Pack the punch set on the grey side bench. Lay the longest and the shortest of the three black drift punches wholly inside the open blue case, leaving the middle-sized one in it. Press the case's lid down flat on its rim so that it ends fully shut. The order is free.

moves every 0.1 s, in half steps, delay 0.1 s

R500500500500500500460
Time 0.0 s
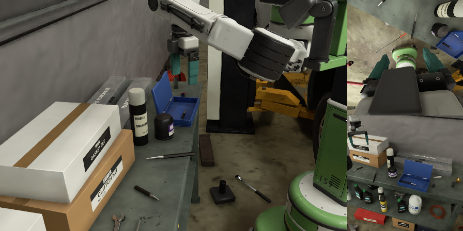C526 R508589490500600500453500588094e550552422

R496506495500500500460e505496498
R489516487500500500460e506510494
R477534472500508500500e503534490
R463554458500520500460e495568488
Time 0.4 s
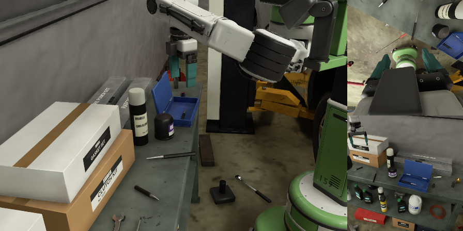C526 R505593487500600500455500589079e550555421

R456564451500530500461
R454566451499536502500
R457560452499538502500
R458556455500540500500
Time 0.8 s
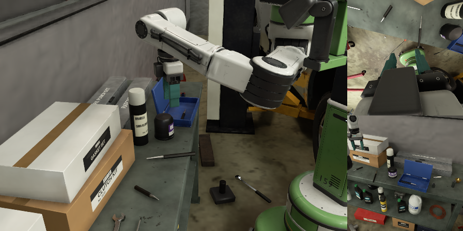C526 R496607477500600500479500598043e551569419

R461554459500540500500e504530497
R463552460499538502500e506516497
R464550461499538502500e506514497
R465550459499540502500e502518496
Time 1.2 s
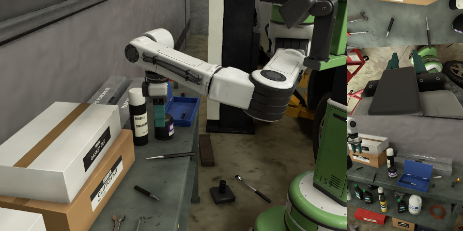C526 R488618468500600501508499600040e552574418

R467550460499540502500
R466548462500538500500
R465558463500538500500
R466566466499540502500
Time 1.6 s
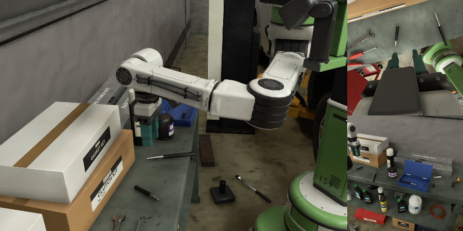C526 R480630460500600501536499593040e551580419

R471576469499540502500
R476586473499538502500e494536508
R483588480500532500500
R490580488500522500500
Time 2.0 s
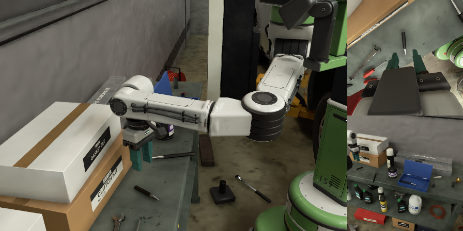C526 R475645454500600500558500582040e550586420

R494562494499512502500
R498538499
R500520500
hold
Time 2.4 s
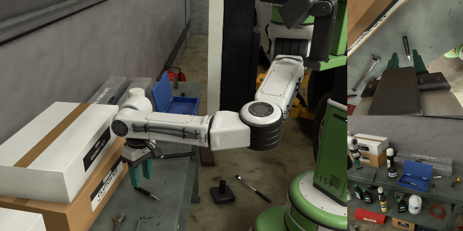C526 R474658453500600500564500577040e550594421

R500500500
hold
hold
R501508503
R503522506
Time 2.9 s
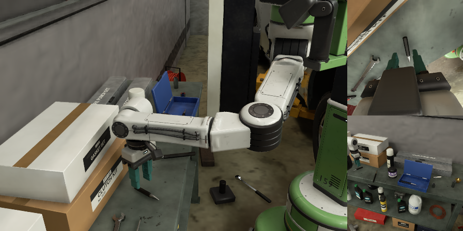C526 R474658453500600500564500577040e550595421

R505536507
R504542505500500500460e500518504
R502536501e498512504
R500524500
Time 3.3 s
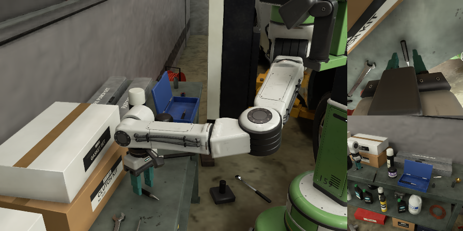C526 R475666454500600500564500577040e551598422

R499514502
hold
R502502501
hold
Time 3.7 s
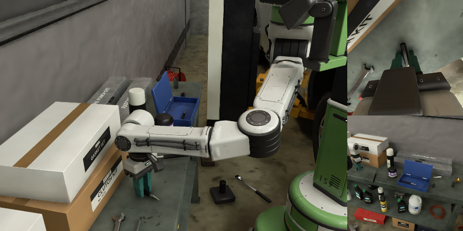C526 R475668454500600500564500577014e551599422

hold
hold
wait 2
R500490500
R500476500
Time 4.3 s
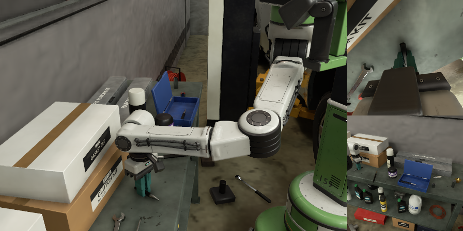C526 R475668454500600500564500577013e551599422

R500452500
R501432503500502500500
R502418513500506500500e492456494
R506418528501510498500e488454496
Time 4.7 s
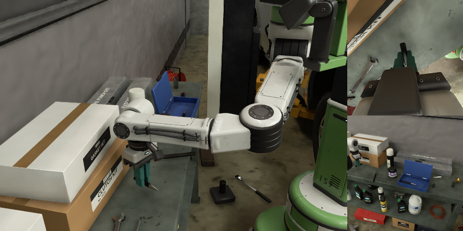C526 R475655455499600500565500576013e550593421

R512430558500512500500e480462503
R520446585500516500500e475474509
R524460599500518500500e466482516
R524470603501518498500e459486521
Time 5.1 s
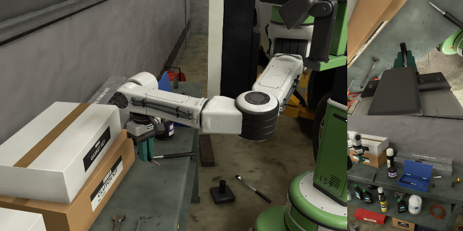C526 R479643471499600500573501568013e545586422

R523478605501520498500
R523480605500522500500
R524482608500522500500
R524484608500522500500
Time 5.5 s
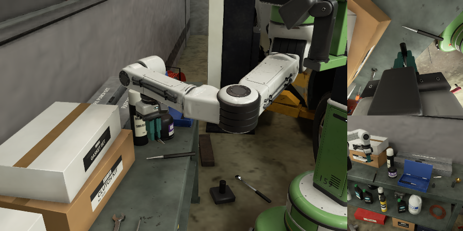C526 R483639491500600500582500557013e538585427

R524486608500522500500e439492551
R525486606500524500500e439490556
R525486606501526498500e438490562
R525486606501526498500e439490567
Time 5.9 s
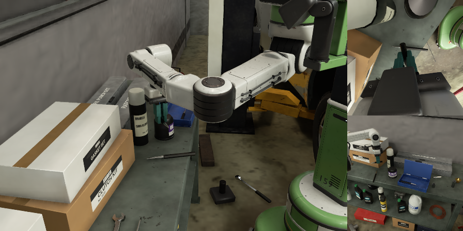C526 R488636514500600499591500542013e524583438

R524486608500524500500
R524486608502524501500
R524488608502524501500
R524484608500524500500
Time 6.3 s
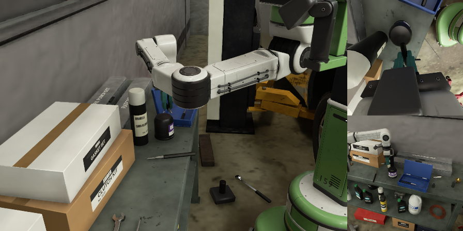C526 R494633540500600500597500523013e509582459

R524484608500524500500e455488601
R525486606500524500500e463486600
R523486605502524501500e470486599
R524488608502522501500e476486605
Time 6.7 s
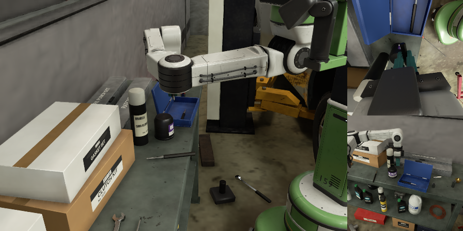C526 R499630563500600500600500505013e500579481

R524490608500520500500
R524496608500520500500
R525506606502520501500
R524520603502518501500
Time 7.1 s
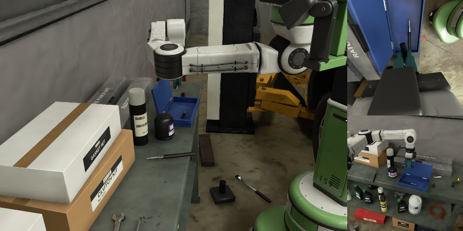C526 R505629586500600500599500490013e498578505

R522540595500516500500
R518558585500514500500e512524579
R515574562502510501500e513534557
R510580541e512540541
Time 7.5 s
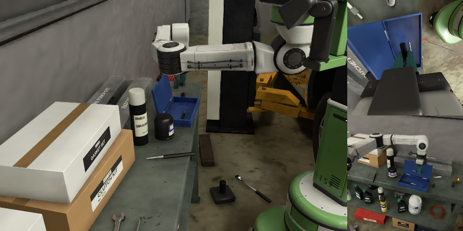C526 R509641604500600499598500480013e500583522

R504572522502502501500e509536518
R502554510
R502534501
R500518500
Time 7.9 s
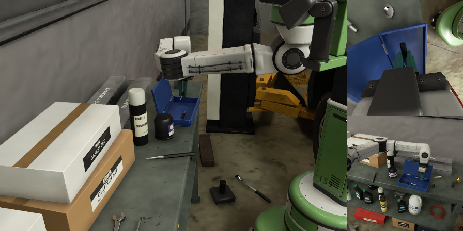C526 R509653607499600500598501479013e502590525

R498506499
hold
hold
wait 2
R500516500
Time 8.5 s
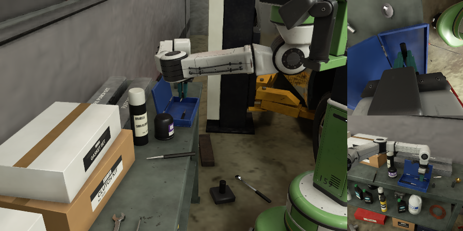C526 R509654607499600500598501479013e502590525

R500534500
R502548501
R502548501
R501538498
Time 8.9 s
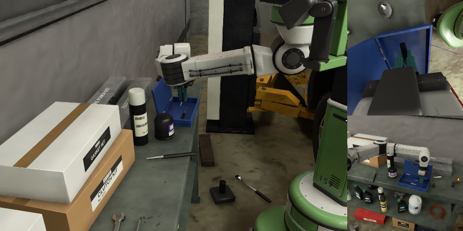C526 R509661607500600500598500479013e502594525

R498524499500500500511
R500512500
hold
hold
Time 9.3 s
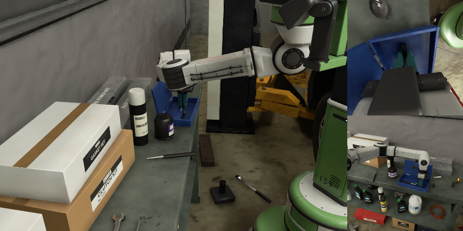C526 R509667607500600500598500479013e503598526

R500498500
hold
hold
hold
R500488500e497488501
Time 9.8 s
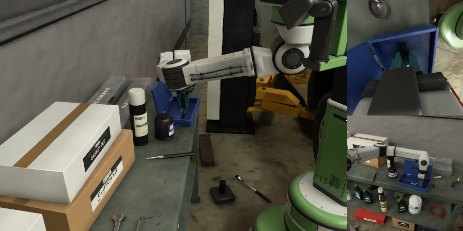C526 R509667607500600500598500479024e503598525

R500472500e495476502
R500450500
R501438498
R502440488500492500500
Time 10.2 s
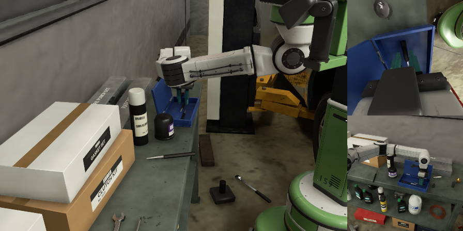C526 R509659607500600500598500479024e502592525

R503454472500484500517
R505468444500472500500
R508482416499462497500e486494420
R511492399499452497500
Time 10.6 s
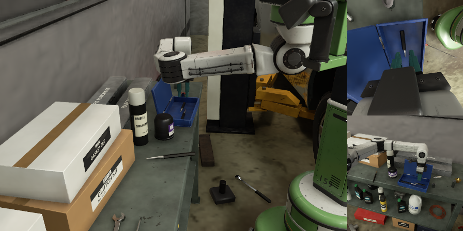C526 R510651601499600500600501490024e500590519

R510496396500444500500
R509500398500440500500
R510502401498440499500e508510404
R506502404498440499500e513508407
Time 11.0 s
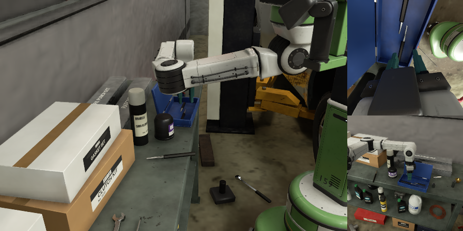C526 R512650577500600501594500535041e500592492

R501502408498438499500e518512406
R496502410500438500500e525512407
R493500410500438500500e530510405
R491500409498440499500e535508405
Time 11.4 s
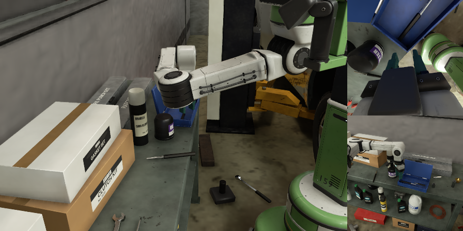C526 R512650557499600501569500573041e505594472

R488502408499440497500e543508407
R484502406500440500500
R479500403500440500500
R476502401498442499500
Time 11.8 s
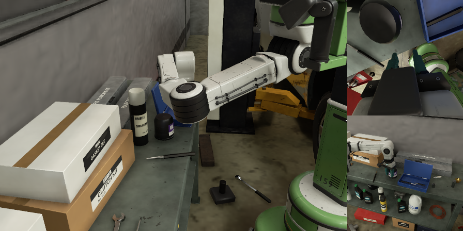C526 R509650537500600500530500595041e516596452

R472504399498446499500
R472506399500454500500e570500424
R474508405500462500500e568496432
R478514423500476500500
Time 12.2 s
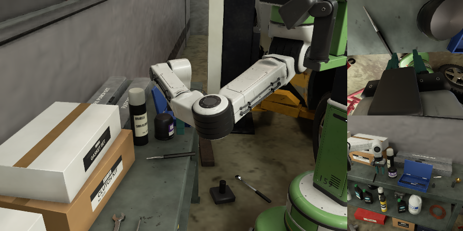C526 R504651518500600500496500600041e527597438

R483518443
R489518465
R495514484
R498508495
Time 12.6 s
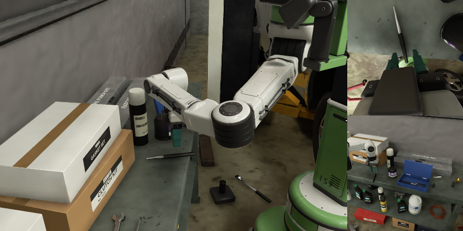C526 R500655505500600501485499599041e537598430

hold
hold
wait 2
R501500503500498500500
R501498503
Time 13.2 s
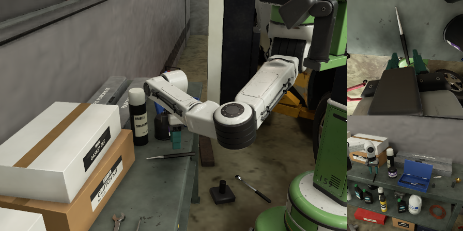C526 R500656504500600500485500599041e537598430

hold
hold
hold
R500518500
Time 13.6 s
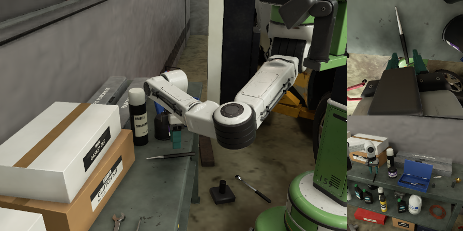C526 R500656504500600500485500599041e537598430

R500536500
R500546500
R501546498500500500460
R500538500e503514504
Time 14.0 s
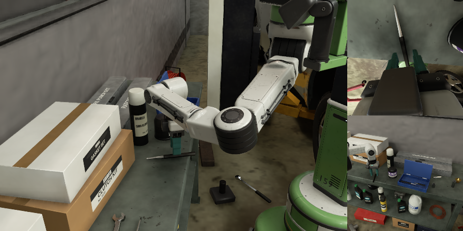C526 R500665504500600501485500599041e539603431

R500524500
R500510500
R500504500
hold
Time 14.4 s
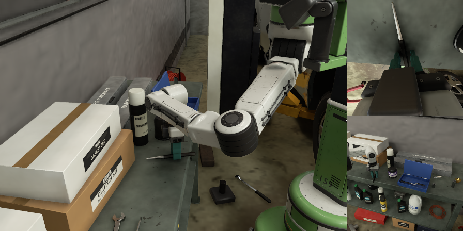C526 R500668504500600501485499599025e539604431

hold
hold
hold
hold
R500486500
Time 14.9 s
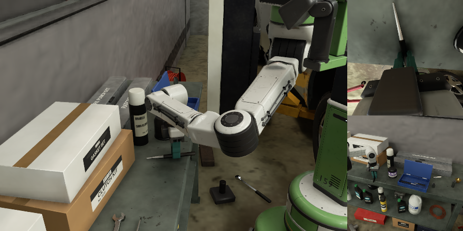C526 R500668504500600501485499599013e539604431

R500470500499502502500
R502444501499512502500
R502422501498524499500
R500410500498542499500
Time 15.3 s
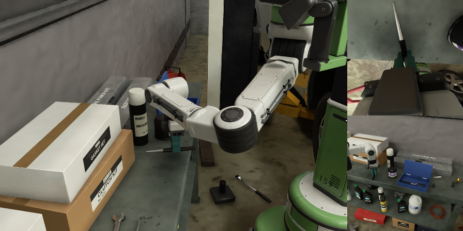C526 R500657504500600500494500600013e537598430

R500408504500556500500e480432499
R500416516501560498500e475436505
R500428530501562498500
R502446544500562500500
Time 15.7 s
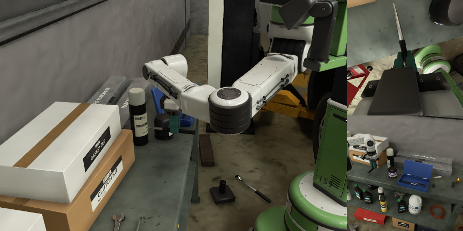C526 R500640507500600500536500593013e532586431

R502460556500562500500
R500476564500562500500
R499484565500562500500e450482552
R501492566500562500500e452486556
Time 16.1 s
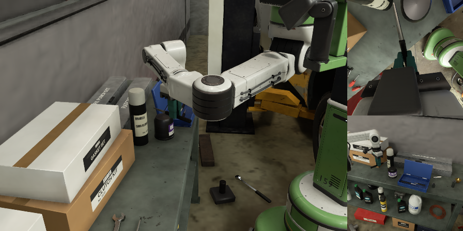C526 R500634519500600500570500571013e524582438

R500496568500562500500e454494557
R501500571500562500500e455496560
R501500571500562500500e456494565
R500498577502562501500
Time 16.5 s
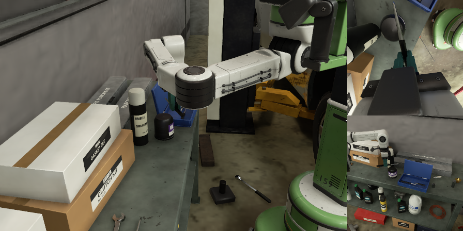C526 R500633535501600499596500526013e511580454

R501500584502562501500
R502500594500558500500
R500500602500552500500
R500500606502532501500e466492602
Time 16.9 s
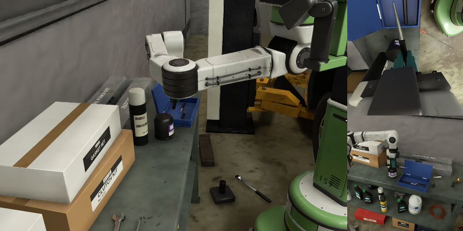C526 R500634555501600499599499483013e503580473

R502502607
R502510607
R500524602
R502548585
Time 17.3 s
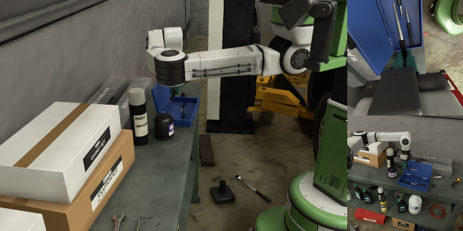C526 R500636575500600500598500478013e499580490

R501568566e501532566
R499570540e503532540
R500562518e504530518
R500544504
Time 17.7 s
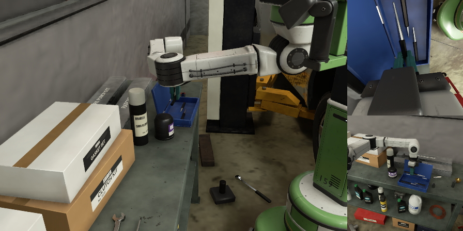C526 R501649587500600500598500479013e498586505

R499524502
hold
R501502498
hold
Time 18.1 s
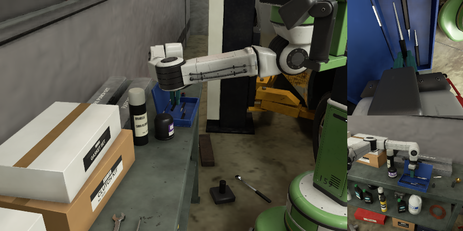C526 R501654588500600500598500479013e499590505

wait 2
R500498500
R500508500
R500524500
R500540500
R500546500
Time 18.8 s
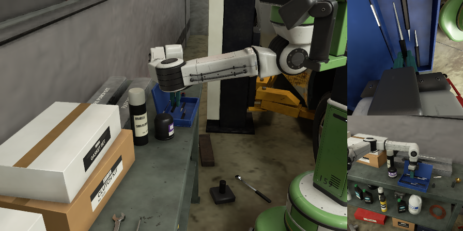C526 R501658588500600500598500479013e499593505

R500542500
R500530500
R500518500500500500510
R500508500
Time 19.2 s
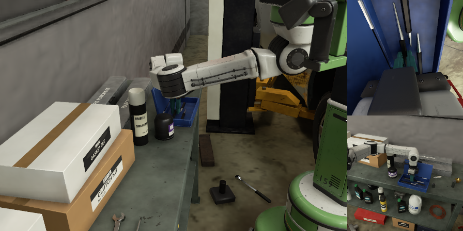C526 R500666588500600500598500479013e500597506

hold
hold
hold
hold
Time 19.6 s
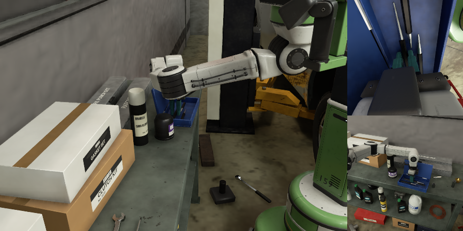C526 R500667588500600500598500479023e500597506

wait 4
R501500498
hold
hold
hold
R500484500e496484498
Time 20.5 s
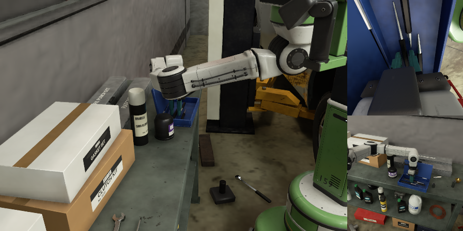C526 R500667588500600500598500479023e500597506

R500462500
R500434500
R502414501500500500477
R500398500e491442500
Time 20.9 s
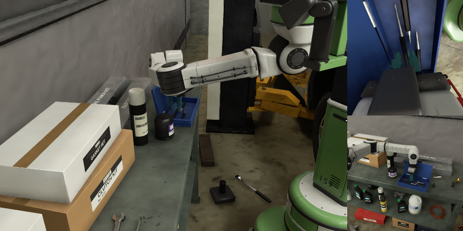C526 R500657588500600500598500479023e499590505

R500390500e492434502
R497386501
R493390505
R476398512
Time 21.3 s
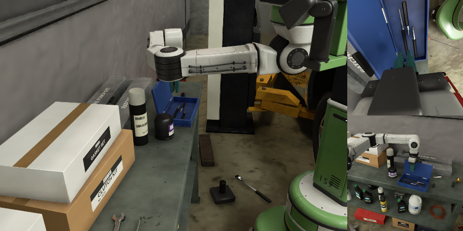C526 R500633588500600500598500479002e498577505

R455412521e502444526
R429444532
R413476540
R416500539
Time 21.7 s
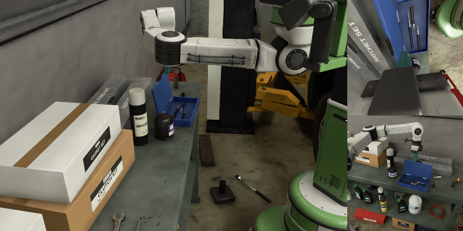C526 R488618593501600500598500479000e498569513

R430514533
R452520522
R471520512
R486512504
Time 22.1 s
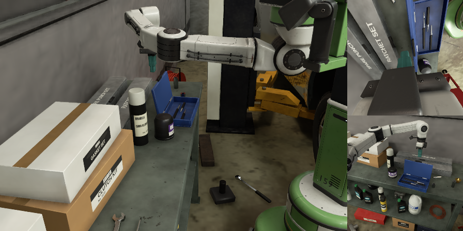C526 R475620599501600500598499479000e499571521

hold
hold
hold
R503520499
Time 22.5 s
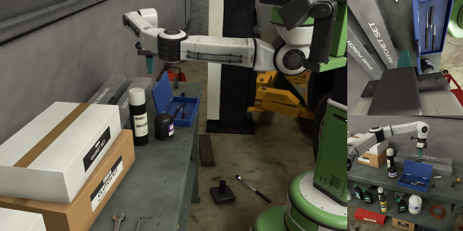C526 R474621599500600500598500479000e499571521

R504540500e498518495
R513552498e496522491
R525550495
R544536489
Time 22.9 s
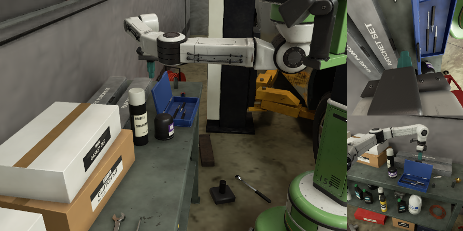C526 R476630599500600500598500479000e499576519

R559512486
R569502485
R572508484
R574518485e498508478
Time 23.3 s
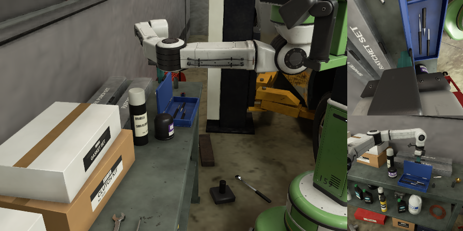C526 R489632596500600500598500479000e498578514

R571518486
R567522486
R562532485
R557540487
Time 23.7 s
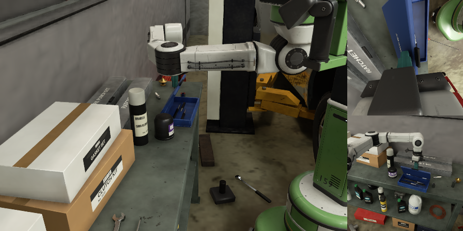C526 R504637593500600500598500479000e498581510

R551548489
R543554491
R536554492e503524499
R526548493e503520499
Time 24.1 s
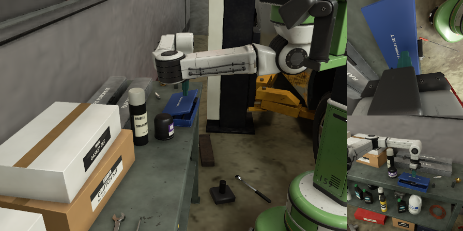C526 R514648591500600500598500479000e499588510

R518538496
R510532498
R507526499
R503524499
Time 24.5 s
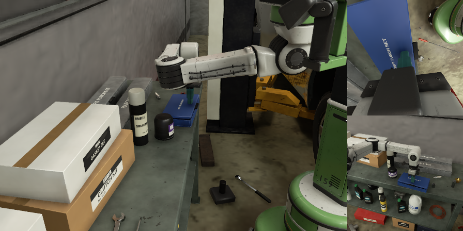C526 R517656590500600500598500479000e499592510

R503528499
R503534499
R503540499
hold
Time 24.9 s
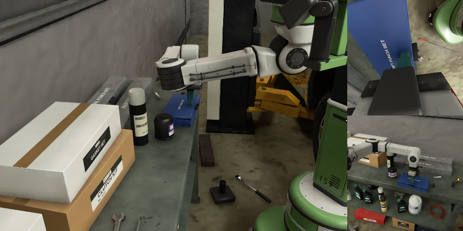C526 R518657590500600500598500479000e499592510

hold
R503510499
R508482498500500500540
R521444495500500500540e495466502
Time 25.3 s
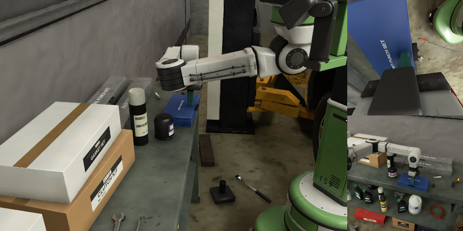C526 R518657590500600500598500479000e500593510

R531412494500500500540e492446502
R545408492500500500540
R557416487501500498540
R559432486498500499540
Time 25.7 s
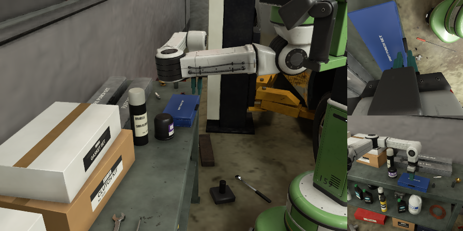C526 R526640588499600500598501479019e498584510

R555448486498500499540
R543466491500500500540
R531480494500500500540
R515490497500502500540
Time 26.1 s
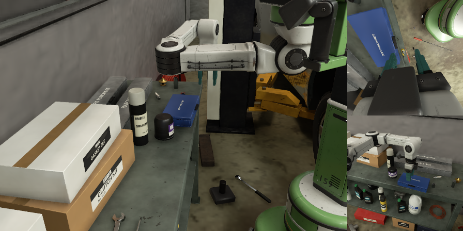C526 R537630586499600500598501479060e498579513

R504496500500502500534
hold
hold
hold
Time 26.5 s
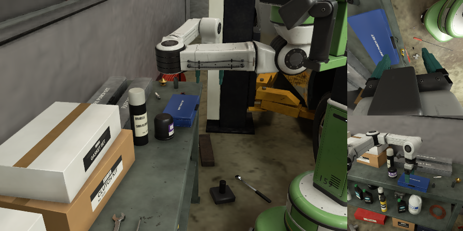C526 R537629586499600500598501478094e498578514

hold
hold
hold
hold
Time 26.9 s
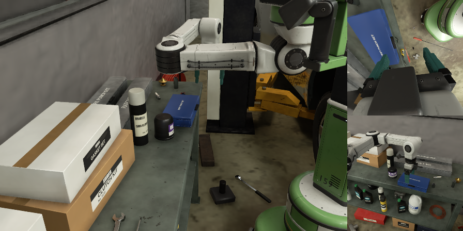C526 R537629586499600500598501478094e498578514

hold
hold
hold
hold
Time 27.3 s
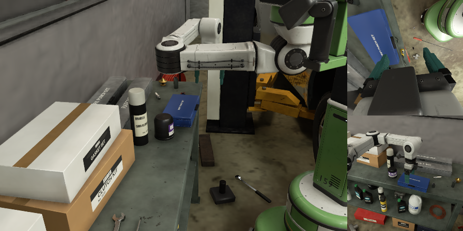C526 R537629586499600500598501478094e498579514

done
